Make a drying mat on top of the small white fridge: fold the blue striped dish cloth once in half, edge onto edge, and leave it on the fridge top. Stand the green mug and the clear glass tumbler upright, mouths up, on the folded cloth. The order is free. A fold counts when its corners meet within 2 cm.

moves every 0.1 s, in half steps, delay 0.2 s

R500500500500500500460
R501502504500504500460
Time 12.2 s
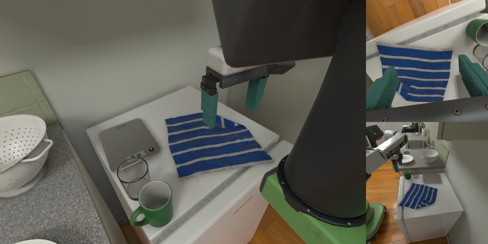C539 R522556325500600500411500455094e600509348

R502506510500510500460
R501512521500518500500
R503520531500526500460
R503524537500534500460
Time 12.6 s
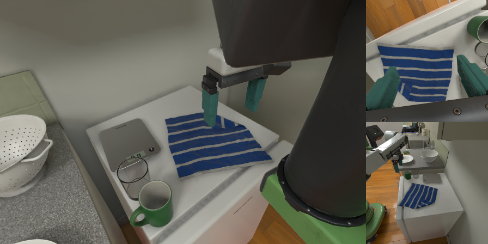C539 R522558327500600500408500461080e601510348

R503526542500538500460
R503526544500538500467
R506528545500538500500
R505526543500538500500
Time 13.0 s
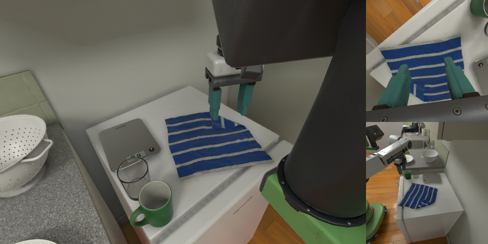C539 R523563335500600500401500486044e604512348

R503526544503538501500
R503528544502538499500
R503528544500538500500
R503526542500538500500
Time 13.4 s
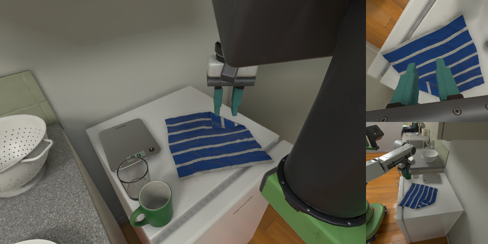C539 R524569345500600500401500514029e606514348

R503526542500538500500
R503526544500538500500
R503528544501538502500
R503526544503538501500
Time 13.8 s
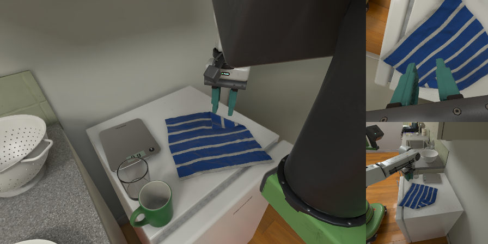C539 R524575354500600499409501541029e606516348

R505526543502538499500
R503526544500538500500
R503528544500538500500
R503528542500538500500
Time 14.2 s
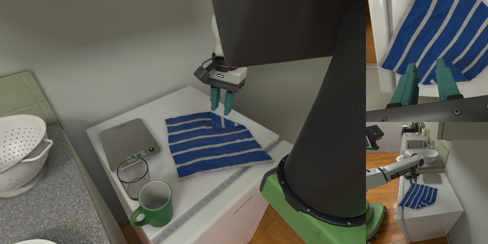C539 R525580362500600500422500562029e607518349

R505526541500538500500
R503526544500538500500
R503526544502538499500
R503528544502538499500
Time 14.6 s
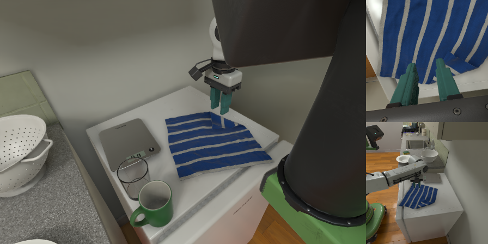C539 R526586371500600499442501582029e605521350

R505526543501538502500
R504526539501538502500
R501522532500538500500
R502524527502534499500
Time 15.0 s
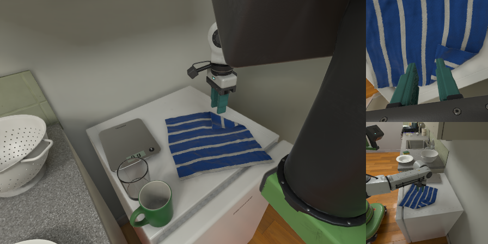C539 R527593381500600500471500596029e603525351

R504530528502530499500
R503542531500526500500
R504558533500522500500
R503558526500518500500
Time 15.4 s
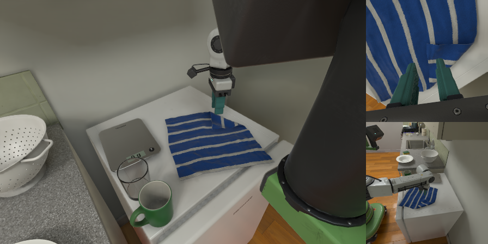C539 R527598387500600500491500600029e601527352

R502544516500514500500
R501526508503508501500
R501510504
R501500502500502500500
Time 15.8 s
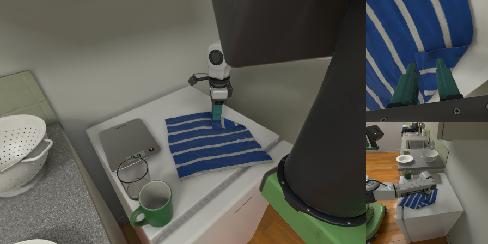C539 R527609391500600500504500600029e599535353

R500498500
R499498498500500500500
R501502497
R501514497500504500500
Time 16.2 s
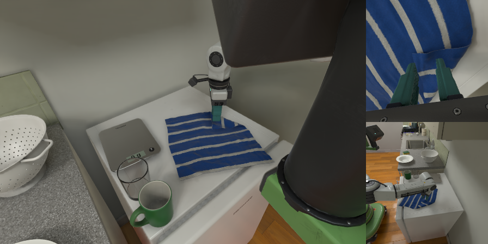C539 R527610392500600500504500600029e599535353

R500526496500506500500
R500536496500508500500
R502538495500508500500
R500534496500506500500
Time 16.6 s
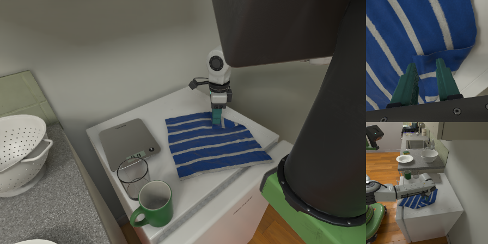C539 R528613391500600500507500600029e599536353

R501526497
R499516498500502500500
R502508499
hold
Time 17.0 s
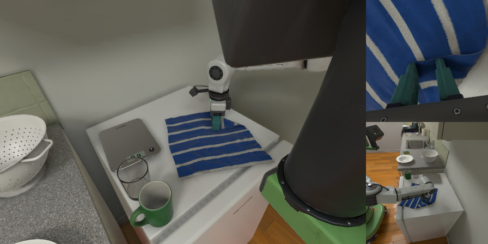C539 R528620390500600500511500599029e599540353

hold
R502506499500500500490
R502506499500500500490
R502506499500500500490
R502506499499500498490
R502506499499500498490
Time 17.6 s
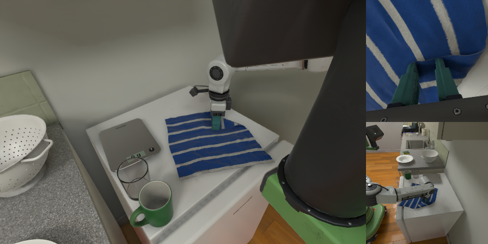C539 R528620390499600500511500599020e599541353

R502506499500500500490
R502506499500500500490
R502506499500500500492
R500506500500500500495
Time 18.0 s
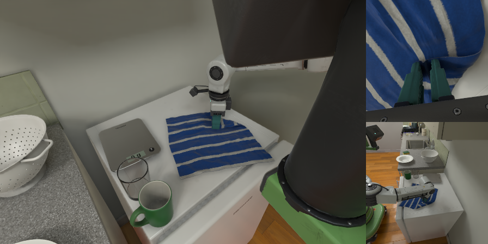C539 R528620390499600500512500599012e599540353

R500506500500500500495
hold
R502506499
hold
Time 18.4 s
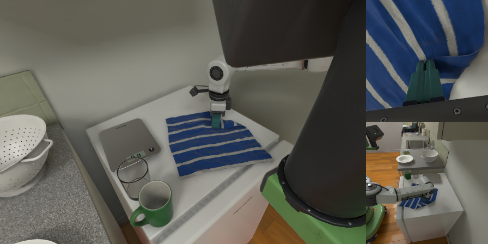C539 R528620390499600500512500599002e599541353

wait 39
R503492503500506500500
R507484506499512498500
R511466511499522498500
R512454515499530498500
R514454520500534500500
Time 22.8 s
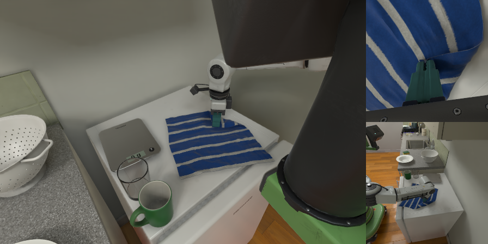C539 R529618391500600500518500598002e599538353

R517464523500536500500
R519472527500538500500
R521476528500538500500
R521482528500538500500
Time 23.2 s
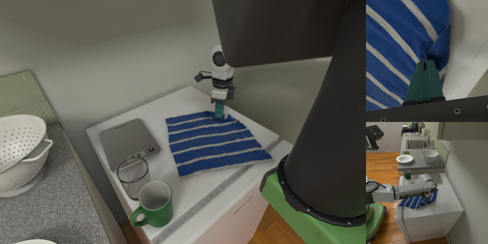C539 R531610395500600500539500592002e600535353

R521488528500538500500
R522498530500538500500
R522508530500538500500
R522516530500538500500
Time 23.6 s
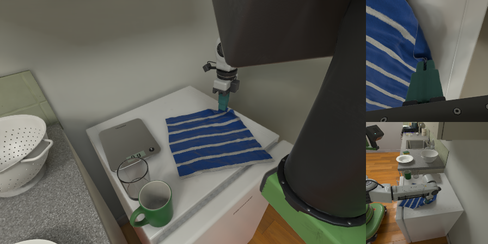C539 R536606402500600500565500576002e601533352

R522518530500536500500
R523522532500536500500
R523528532502536499500
R525538531502536499500
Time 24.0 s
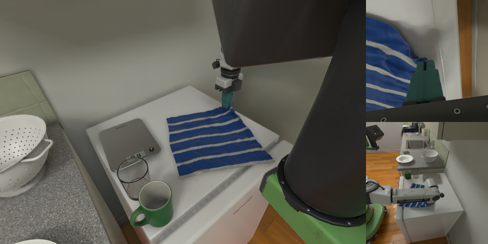C539 R541609409500600499583501555002e599536353

R525540533500534500500
R529530538500530500500
R530516540500524500500
R527506537500520500500
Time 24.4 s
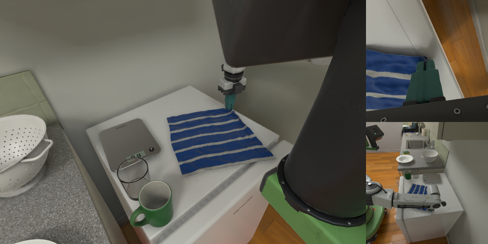C539 R545616415500600499594500535002e598540353

R519504529500514500500
R511500517502508499500
hold
hold
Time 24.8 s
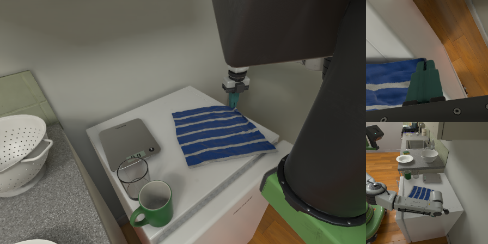C539 R551618422500600499598501520002e593544354

R502500499
hold
R495494498
R485486495
R472474489
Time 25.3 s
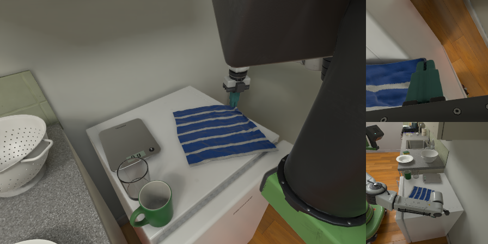C539 R551618423500600499598500519002e593543354

R460464483503498501500
R449456478504498500500
R445450478
R442448477503500501500
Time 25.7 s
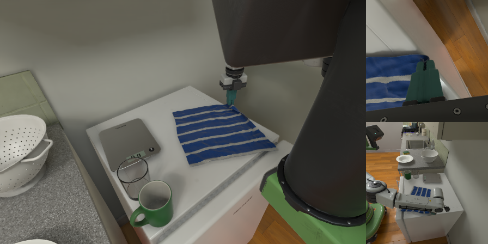C539 R545612420500600501598500520002e593538354

R442448477504498500500
R440450476506498500500
R438452476507500502500
R435458481505500502500
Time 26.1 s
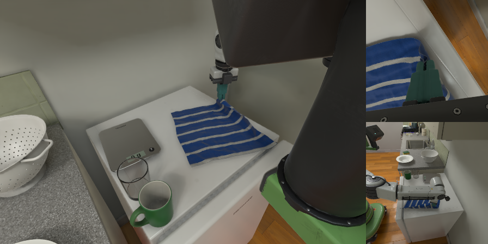C539 R534603416500600503598500520002e591533355

R431468487505500502500
R428480495507500502500
R429490503507500502500
R438496506
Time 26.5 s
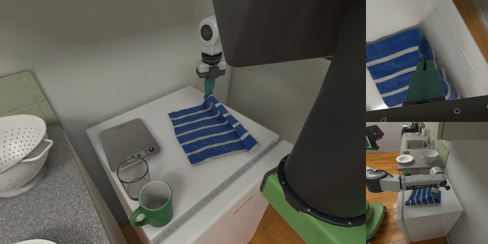C539 R518594412498600509598500521002e582527355

R455500504503500501500
R475500503
hold
hold
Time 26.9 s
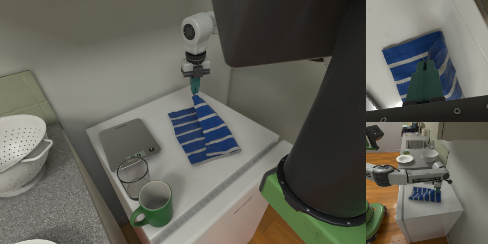C539 R508593413498599511598500521002e574528355

hold
R500500500
R500498500
R497490503503494501500
R494482507503488501500
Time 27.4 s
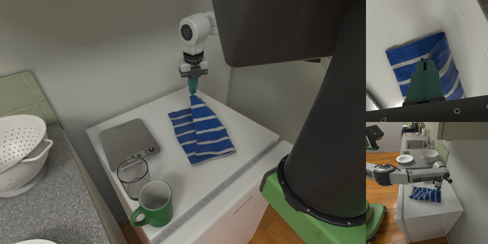C539 R506593413498599512598500521002e572528355

R488478507503484501500
R479484506503484501500
R467502504
R462518501
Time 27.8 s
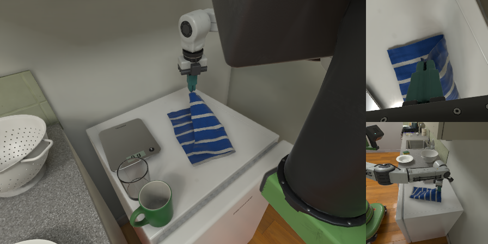C539 R505590414496599513596500529002e571527355

R467522497
R478514498
R489506498
R496502500
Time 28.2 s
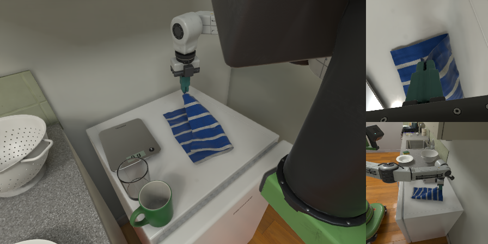C539 R498593415495599513595500532002e564530355

hold
hold
hold
R489510498497494499500
R478524498497488499500
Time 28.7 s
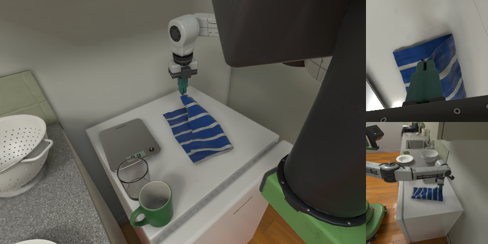C539 R497594415495599514595500532002e563530355

R464540494495486498500
R460548496495486498500
R459556492497490499500
R467556493
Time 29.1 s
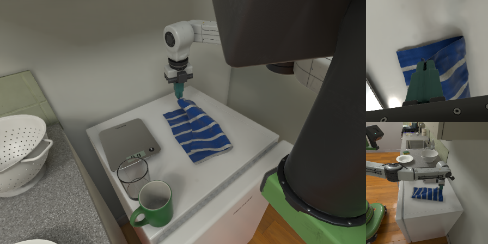C539 R490601414496599510592500540002e554536353

R475554496
R482554496
R488546496
R493536498
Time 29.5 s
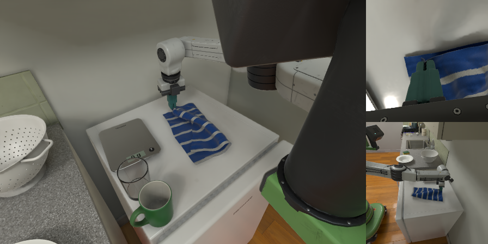C539 R484613413496599509591500542002e546543350

R496518500
hold
R500498500
hold
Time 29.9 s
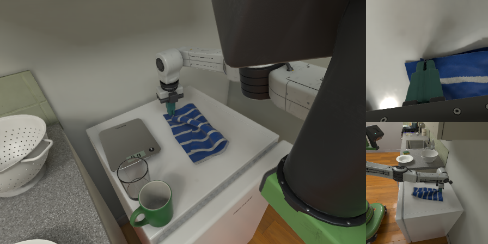C539 R483618412496599510591500542002e544547349

hold
R502500499
R503506501
R503508501
R500506500
R500504500
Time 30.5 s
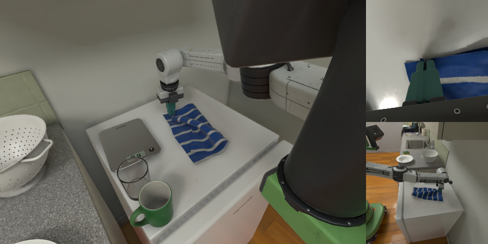C539 R484619413496599510591500542002e544547349

hold
R497504499500500500525
R492504496
R489504493
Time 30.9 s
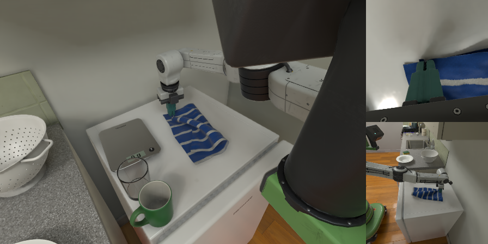C539 R483619413496599510591500542002e543547349

R486504492
R489502493
R492504495
R494504496
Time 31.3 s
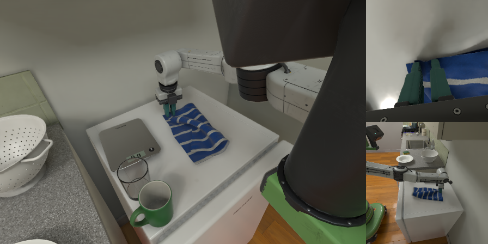C539 R481619412496599510591500542025e541548348

hold
hold
hold
R500486500
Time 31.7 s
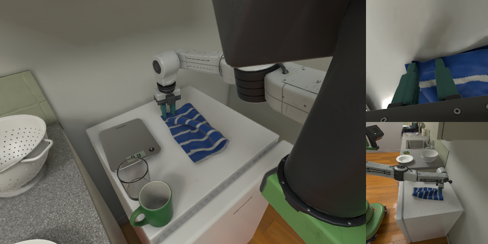C539 R480619411495599510591500542027e541548348

R499470498
R502448495497504499500
R508434486497508499529
R517424470495514498500
R527424452492516496500
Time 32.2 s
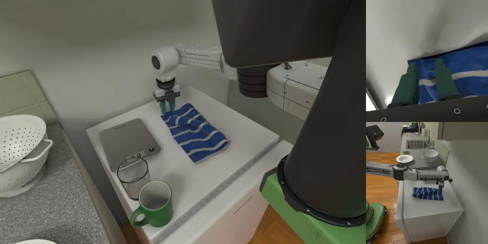C539 R481612410496600509592500540027e544542350

R534450432490516497500
R543480416493512498500
R549500407495510498500
R549508403496508500500
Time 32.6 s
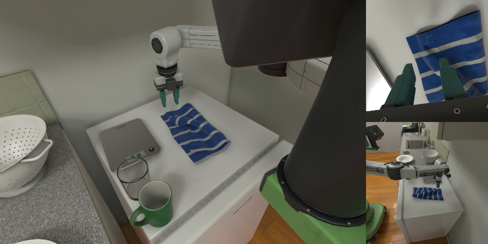C539 R487600399499600505595500530048e560532354

R549512403494508500500
R549512403494508500500
R546510410495508498500
R540510423495506498500
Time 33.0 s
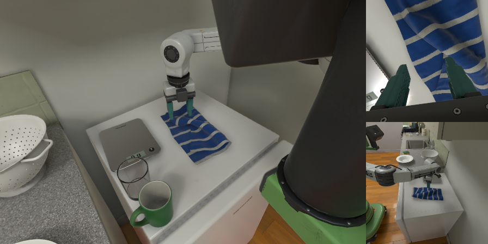C539 R497601379499600502597500524056e578528355

R528508443497504499500
R518506461
R509504479498502501500
hold
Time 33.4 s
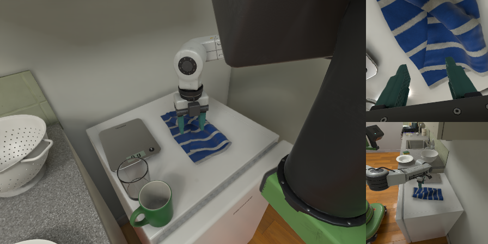C539 R504603365500600501598500520056e585527355

hold
hold
hold
R500512496499500498474
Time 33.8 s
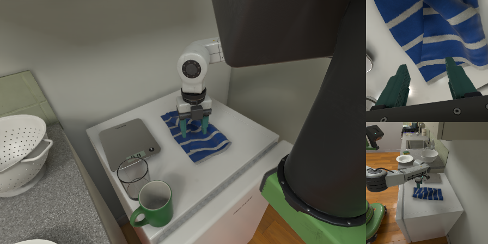C539 R505603364500600500598500519056e586527355

R503526490499498498500
R504538488
R504542488
R504544488500498500500
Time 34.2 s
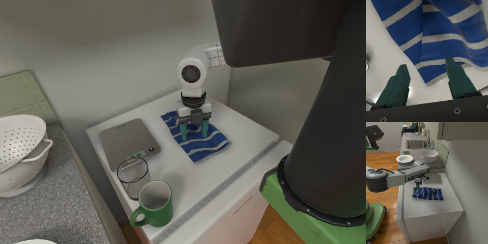C539 R506608362501600500598499520056e585529355

R505540490
R502532495
R503524497
R501518497
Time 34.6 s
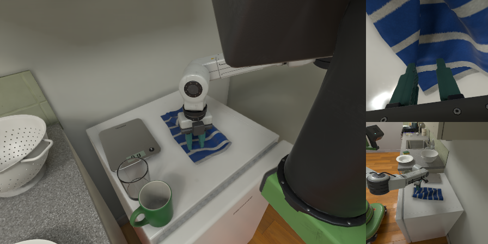C539 R506616360501600500598499521030e585533355

R500516500
R500510500
hold
hold
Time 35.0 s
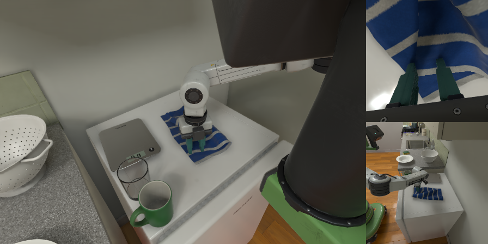C539 R506620360501600500598499521030e585536355

R500502500500500500490
R500502500500500500490
R500502500500500500490
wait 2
R502502499500500500490
R502502499500500500490
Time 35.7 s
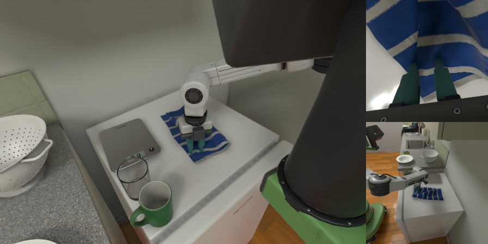C539 R506620360500600500598500521020e585536355

R502502499500500500492
R500502500500500500495
hold
hold
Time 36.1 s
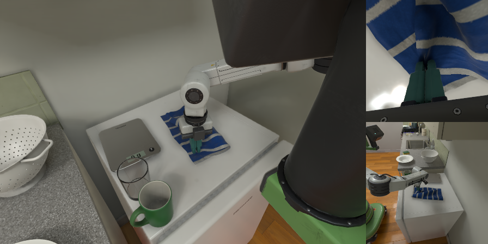C539 R506620360500600500598500521003e585536355

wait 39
R502500499
R503490497
R504476494500498500500
R505470490500492500500
R505474485500484500500
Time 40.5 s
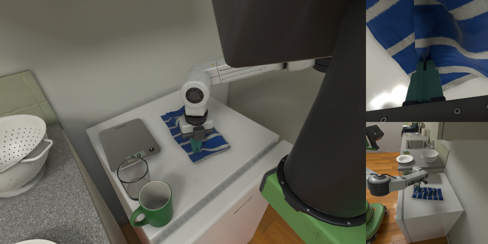C539 R507618359500600500598500522002e586534355

R508486482500474500500
R511494479500466500500
R511498479500464500500
R511498477500464500500
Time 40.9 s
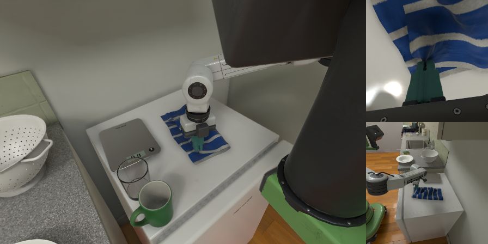C539 R509614356500600500592500538002e588532355

R509500479500466500500
R507504485500474500500
R507514485499486498500
R507520485
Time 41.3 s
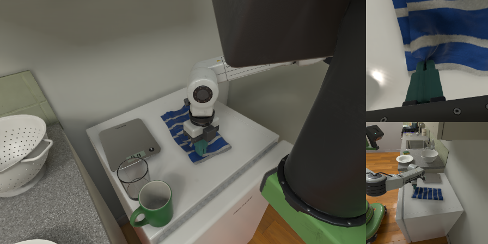C539 R510614352500600500581500559002e589531355

R503516490500498500500
hold
hold
hold
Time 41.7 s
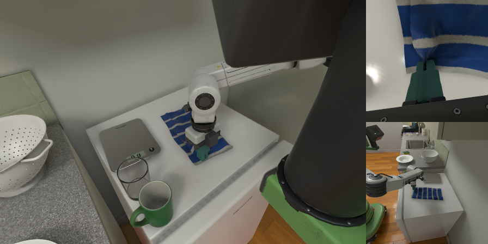C539 R511617350501600500579499561002e589533355

R498500494
R495500491
R494504489
R495508493500500500521
hold
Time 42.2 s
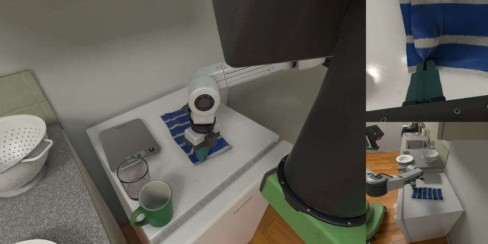C539 R510618348501600500579499561002e588533355

R500502500
hold
hold
hold
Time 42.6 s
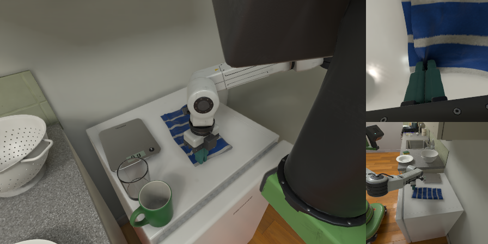C539 R510619348501600500579500561010e588534355

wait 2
R500498500
R500486500
R500474500
R496458501
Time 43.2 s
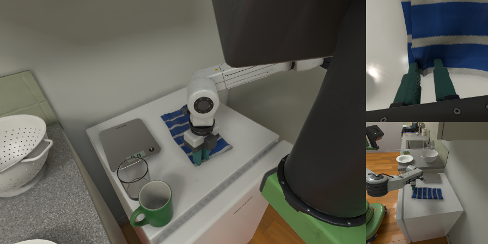C539 R510618348501600500579500561023e588533355

R491448505500500500532
R485444510
R478448517
R480460514501500502500
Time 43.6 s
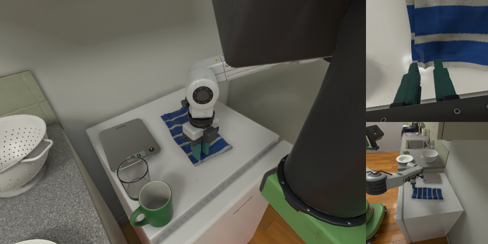C539 R509609349501600500579499561023e588527355

R486472509
R493486505
hold
hold
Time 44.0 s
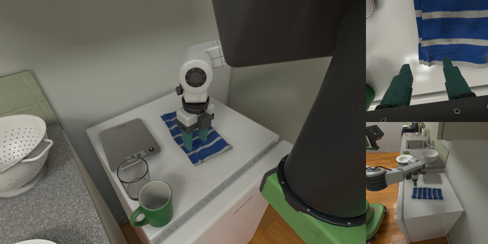C539 R506602351500600500579500561052e586525354

hold
R495500515500502500500
R487502533501504502500
R476504556503504503500
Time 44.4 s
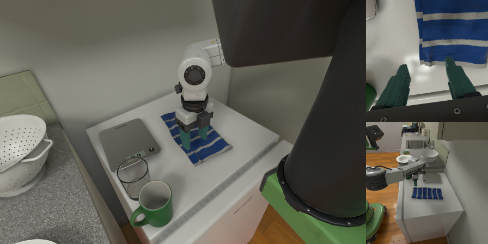C539 R505602352500600500579500561055e586524354

R466504575505506502500
R460504592505508502500
R457506602506508504500
R456506606506508504500
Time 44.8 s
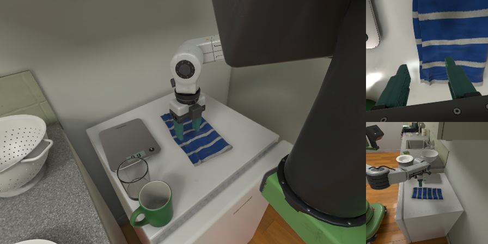C539 R498602367498600503582500557055e579527355

R454506607508508504500
R454506607508508505500
R456508604508508505500
R459506596506508504500
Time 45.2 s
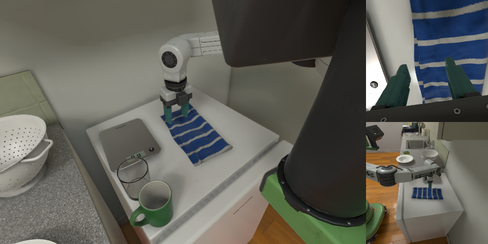C539 R490604387496600506585500553055e570531355

R462504582506506504500
R472502562506506504500
R483502540505504502500
R491500522
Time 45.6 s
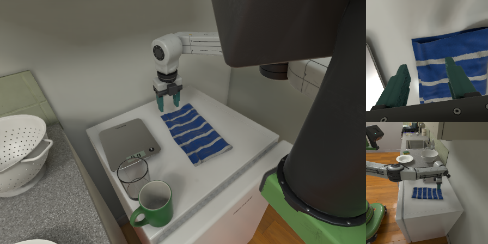C539 R482605406494599510588501548055e554537353

hold
hold
hold
hold
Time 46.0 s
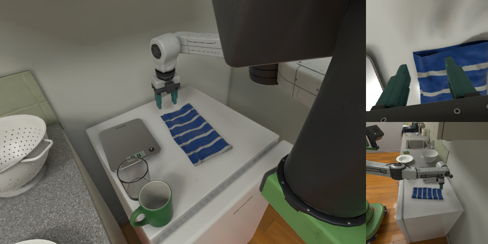C539 R480605410493599512588501547055e548538351

R498490488
R495478474
R491464454
R490454440
R487446424
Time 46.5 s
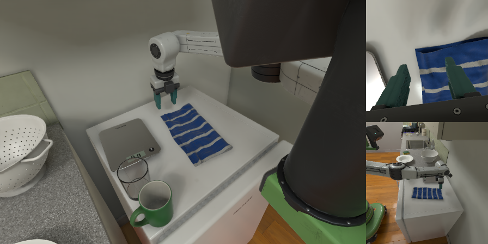C539 R479603406493599512588500547055e552535352

R485444414
R483454404497502499500
R481470398495506498538
R480486394494508496500
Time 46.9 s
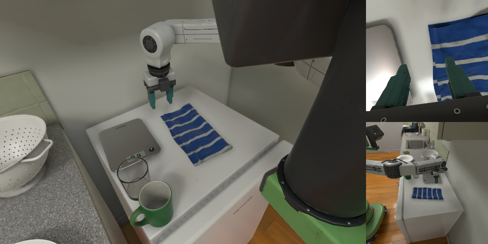C539 R476592390493599512588500547055e558525353

R481494392492508496500
R481498392493508498500
R481500392493508498500
R480500390492508496500
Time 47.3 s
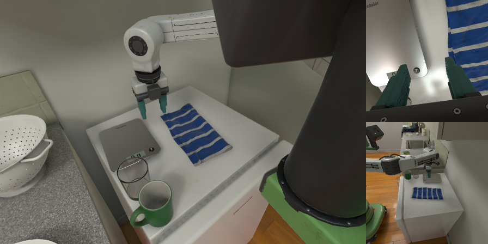C539 R473589370495599509590500543055e557522352

R481500392492510496500
R481498392495510498500
R482498394495508498500
R483498402495506498500
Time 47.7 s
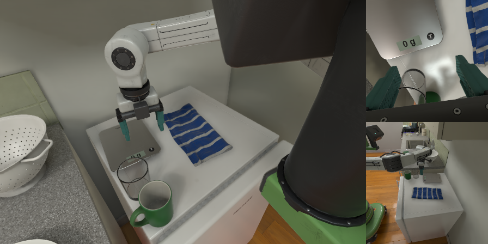C539 R468589345498600505593500536093e550519350

R484500418495506498500
R488500440495506498500
R493500460
R499500479
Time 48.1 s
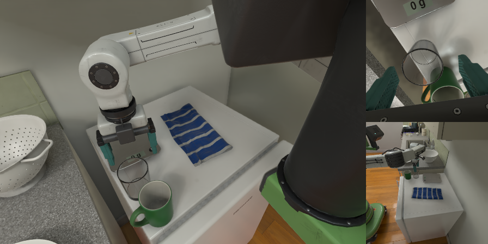C539 R465589326500600502595500531093e543518348

R499500492
hold
hold
hold
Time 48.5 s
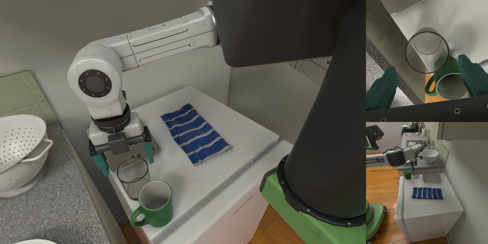C539 R464589322500600501595500530093e542518347

R500512506
R500526511498502501500
R499544513
R499554513
R501560508
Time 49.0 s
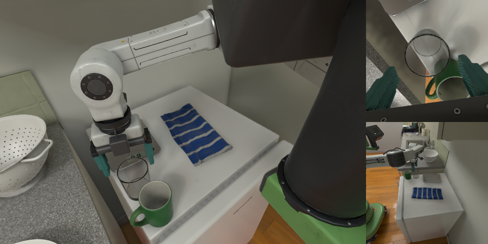C539 R464592323500600500595500530093e542520347

R499558503
R500548500
R500534500
R502518499
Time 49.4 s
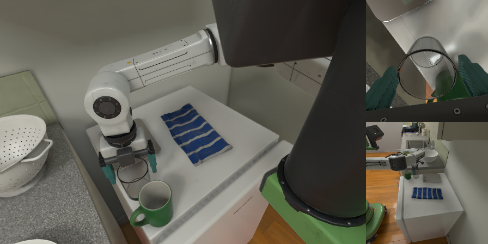C539 R464604325500600500596500530093e541527348

hold
hold
hold
hold
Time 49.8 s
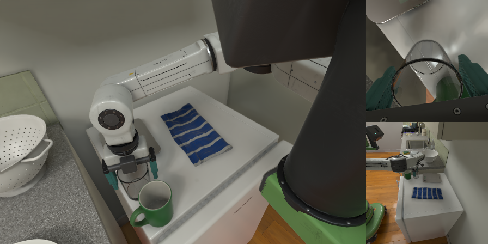C539 R464609324500600500596500530093e541530348

R500500500
R500500500500500500476
hold
hold
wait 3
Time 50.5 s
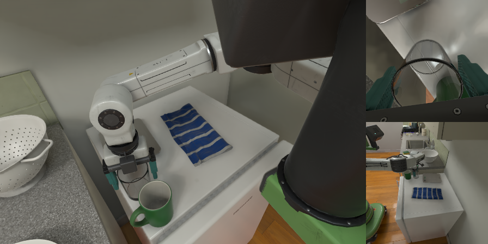C539 R464609324500600500596500530083e541530348

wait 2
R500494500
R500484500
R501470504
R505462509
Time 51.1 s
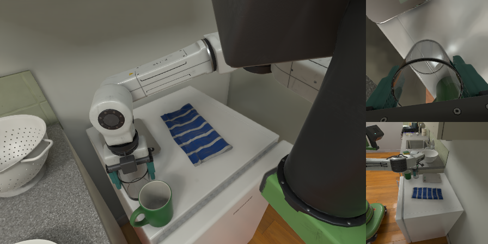C539 R464608325500600500596500530078e541529348

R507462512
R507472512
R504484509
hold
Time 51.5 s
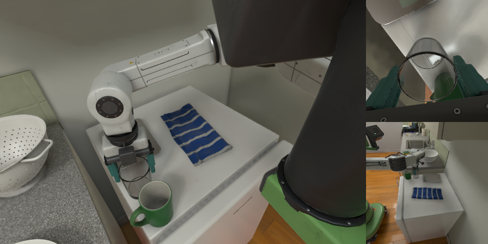C539 R465601326500600500596500530080e543525349

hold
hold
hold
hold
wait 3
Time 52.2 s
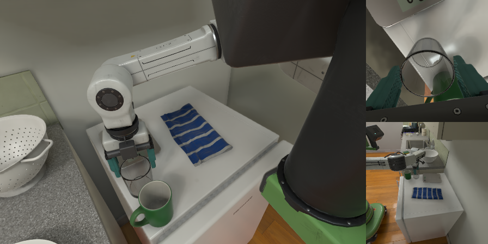C539 R465600327500600500596500529080e544525349

R500498500500500500516
hold
hold
hold
hold
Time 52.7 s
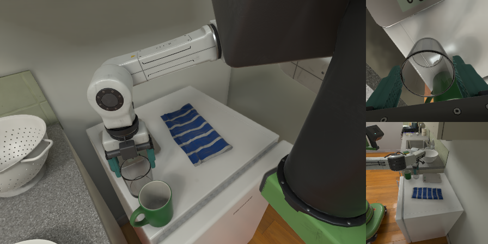C539 R465600327500600500596500529086e544525349

hold
R502504499
R501514497
R499524498
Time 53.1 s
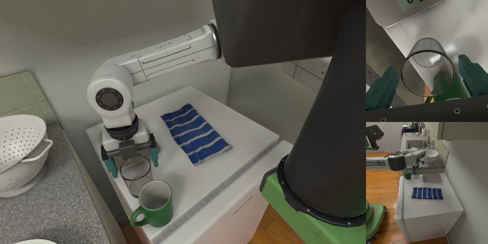C539 R465600327500600500596500530094e544525349

R499534498
R500534496
R502528493e498520501
R504518492502498499500e498516501
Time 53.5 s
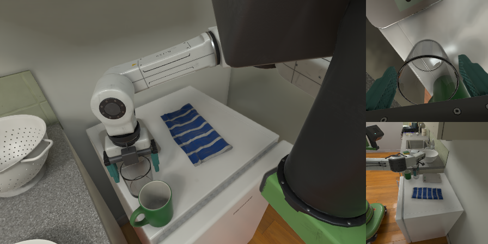C539 R465606327500600500596500529094e543527349

hold
R499500498500500500500
hold
hold
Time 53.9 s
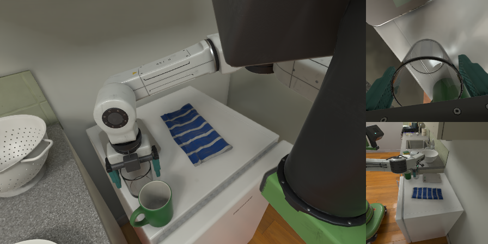C539 R466609326500600500595500530094e542530349

R502498499500500500476
hold
R500498500
hold
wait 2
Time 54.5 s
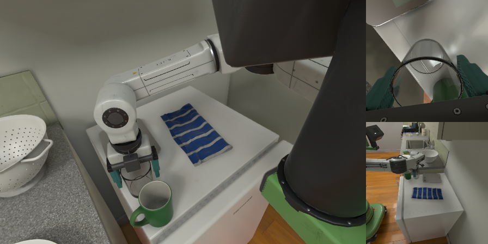C539 R466609326500600500595500530080e542530349

hold
R500492500
R500482500
R501468504
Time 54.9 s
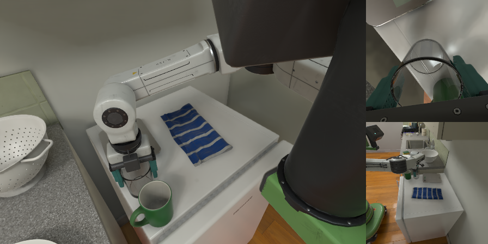C539 R466609326500600500595500530079e542530349

R505460509
R507462512
R507472512
R504484509
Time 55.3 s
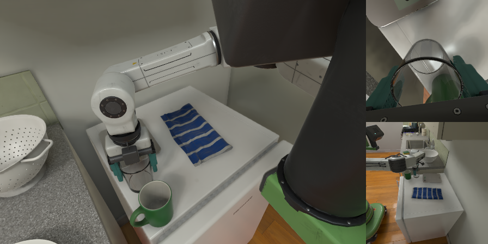C539 R466603327500600500595500530079e544527349

hold
hold
hold
R507498514500502500500
R516498532500506500500
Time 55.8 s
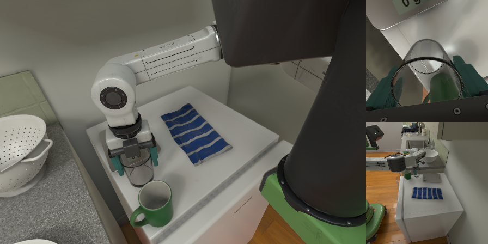C539 R467600329500600500595500530079e545526350

R525498555500510500500
R533498571500514500500
R540496585500516500500
R543496593500516500500
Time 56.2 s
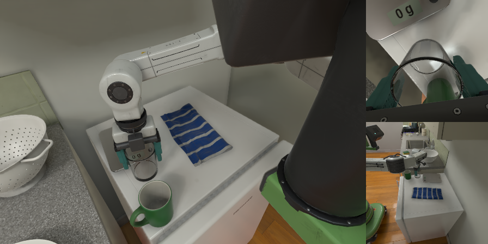C539 R470600337500600500597500525079e552526352

R541496593500516500500
R541498593502516499500
R544498595502516499500
R544496595500518500500
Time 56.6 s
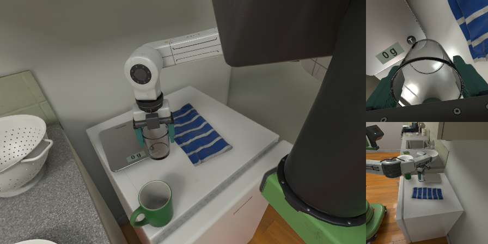C539 R479600356500600500599500513079e561526354

R543496593500518500500
R543496593500516500500
R541498593503516501500
R541498593503516501500
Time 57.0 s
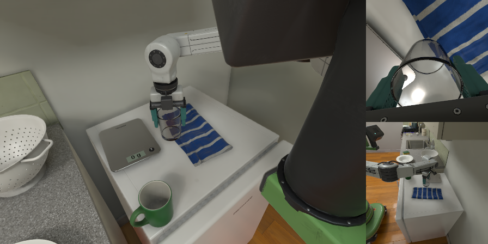C539 R487600374500600500600500502079e566527355

R537502582500516500500
R532510569500514500500
R518526542
R507538519
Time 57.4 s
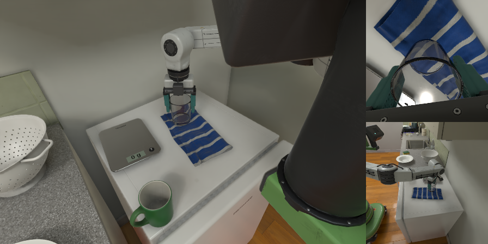C539 R496600393500600500600500490079e568530355

R501534504
R503524501500500500515
R500512500
hold
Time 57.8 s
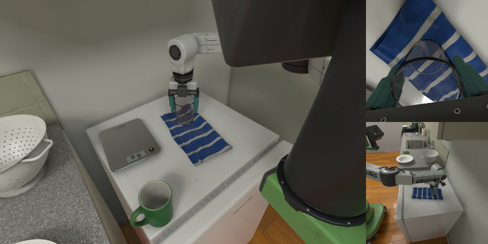C539 R498607399500600500599500487079e567535355

hold
hold
hold
hold
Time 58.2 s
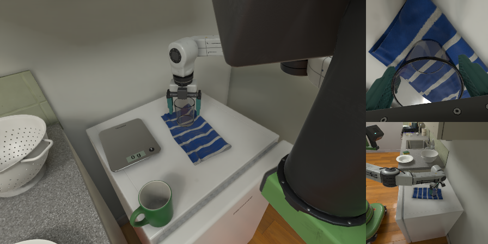C539 R498609399500600500599500487094e567536355

hold
R502484499
R502466499
R500444500502502499500
R499430498
R497424486
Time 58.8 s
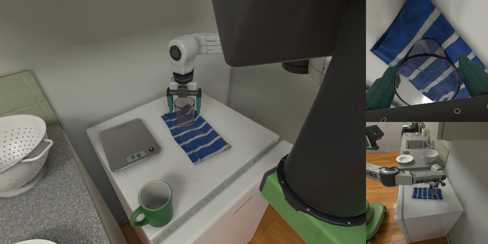C539 R498605399500600500599500487094e567534355

R495428470
R488452440500506500500
R483480415500512500500
R479496399498512501500
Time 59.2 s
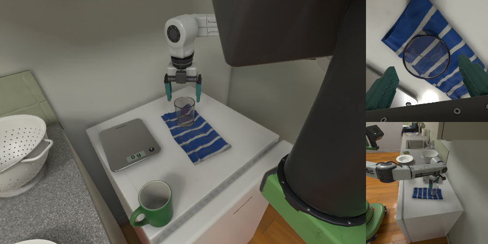C539 R497589395500600501599500486094e570523354

R476500396498512501500
R479500397498512501500
R479500397500512500500
R478500395499512498500
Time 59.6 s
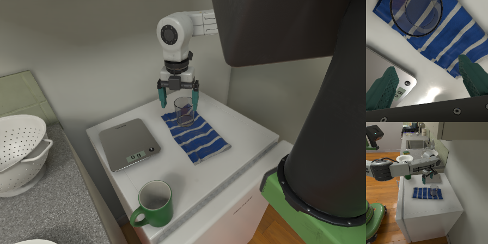C539 R493588374500600501597500477094e573519354

R478502395497512499500
R479502397498510501500
R479500397498510501500
R478500395500512500500
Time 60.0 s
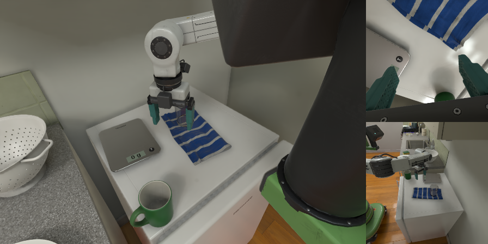C539 R489588352500600501595500468094e569515353

R478500395500512500500
R479502397500512500500
R479502399498510501500
R481500409498510501500
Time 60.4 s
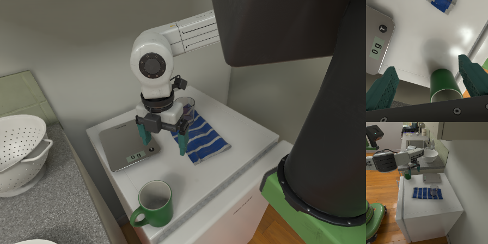C539 R485589333500600501592500462094e563513352

R484500423499508498500
R487500443499506498500
R492500462498504501500
R497498482
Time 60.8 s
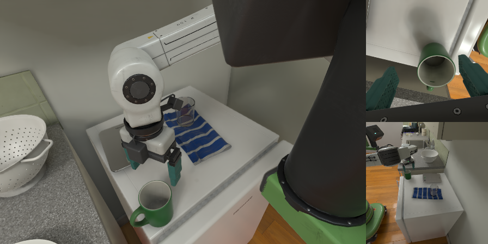C539 R481589314500600501589500455094e553510349

hold
R499500498500500500500
hold
hold
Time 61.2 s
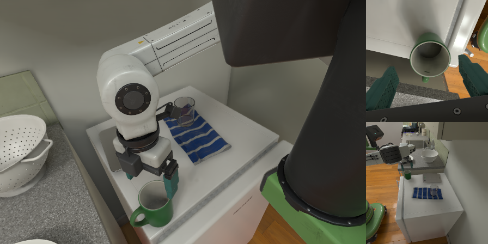C539 R480589308500600500588500453094e550510348

R502512499
R506526498
R505542496e496530508
R505552496
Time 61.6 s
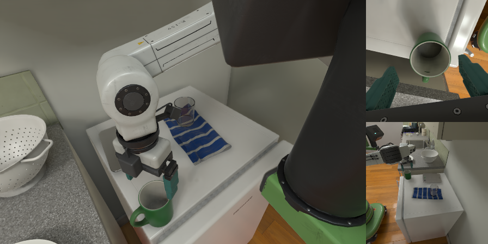C539 R480591308500600500588500453094e549512348

R504558499
R502554499
R500544500
R500532500
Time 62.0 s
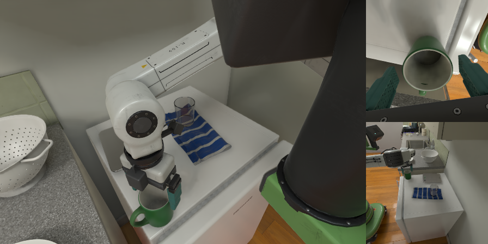C539 R481602308500600500588500453094e547519349

R500516500
R500504500
hold
hold
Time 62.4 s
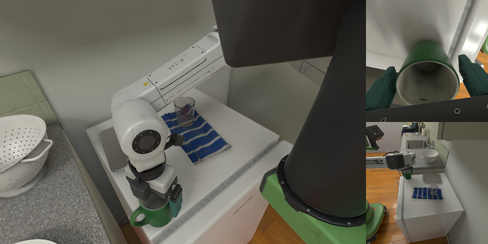C539 R481608308500600500588500453094e546521349

R500500500500500500469
hold
hold
hold
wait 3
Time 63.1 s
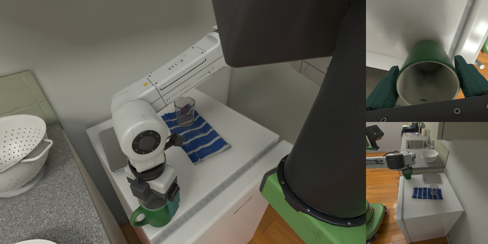C539 R481608308500600500588500453077e546521349

hold
R500494500
R500484500
R501470504
R505462509
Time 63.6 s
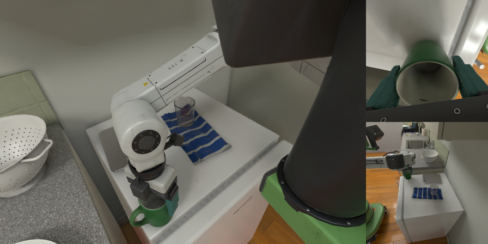C539 R481607308500600500588500453076e546521349

R506462511
R506470511
R504480509
hold
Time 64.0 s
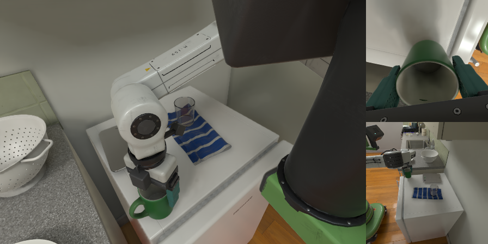C539 R482600310500600500588500453076e549517349

hold
hold
R507498512
R514498527
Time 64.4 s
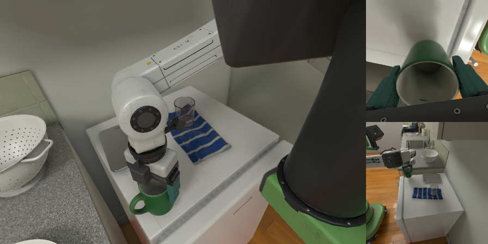C539 R482599311500600500588500453076e551516350

R524498547
R531498561
R539496575
R541496581
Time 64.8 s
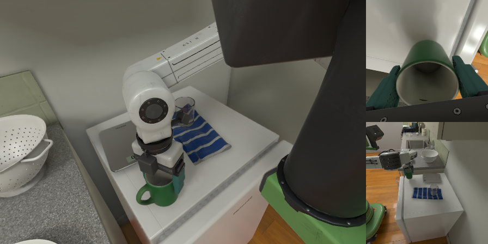C539 R485599318500600500588500453076e555516351

R542496585
R542498585
R542498585
R542496585
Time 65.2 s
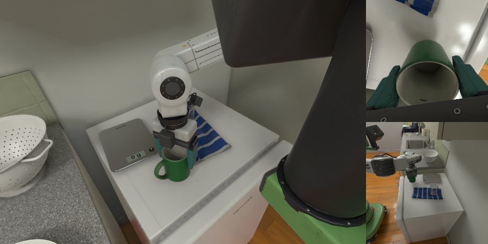C539 R494598335500600500588500453076e569516353

R542496585
R542496585
R542496583
R540498579
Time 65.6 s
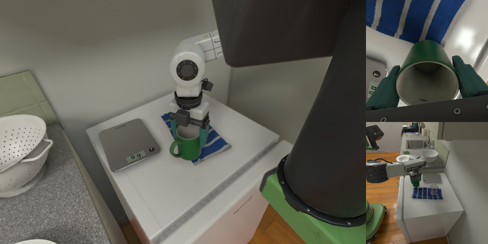C539 R503598353500600500588500453076e581518354

R535508570
R527518556
R516528530
R506532511
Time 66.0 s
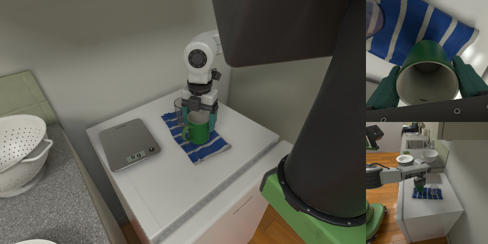C539 R511600370500600500588500453076e589521353

R501530502
R500522500500498500517
R500510500
hold
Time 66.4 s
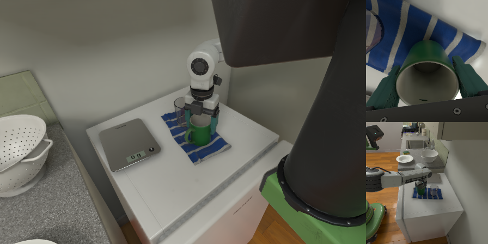C539 R512606372500600500589500453076e589524354

hold
hold
hold
hold
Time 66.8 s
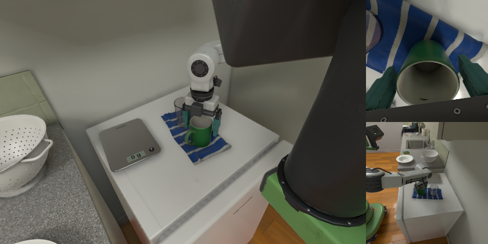C539 R512607372500600500589500454093e589525354

hold
R499486498
R499470498
R500448500500502500500
R500432500
R501422504
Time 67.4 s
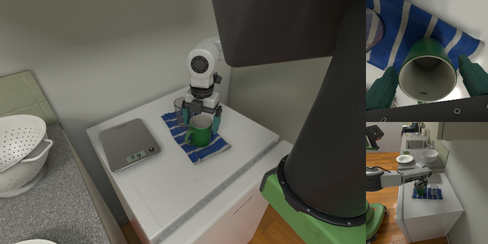C539 R512603372500600500589500454093e589523354

R502420510
R505426519
R505436526
R505452526
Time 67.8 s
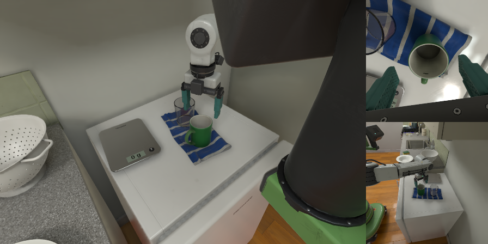C539 R512585374500600500588500453093e591513352

R503470518
R504486509
hold
hold
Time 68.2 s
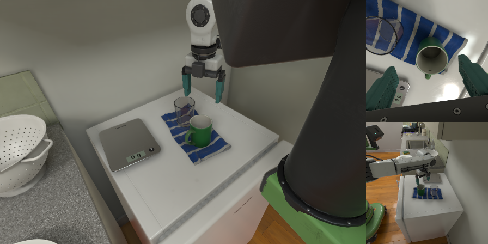C539 R513578378500600500588500453093e591510351

hold
hold
hold
hold
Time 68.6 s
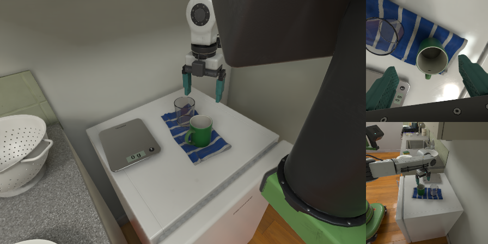C539 R513578378500600500588500453093e591510351

hold
hold
R500498500
hold
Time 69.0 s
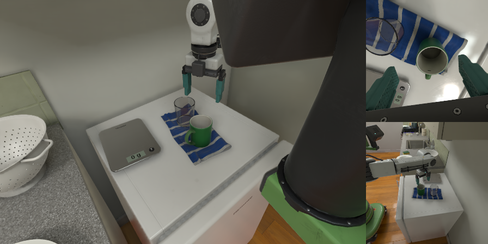C539 R513578378500600500588500453093e591510351

done
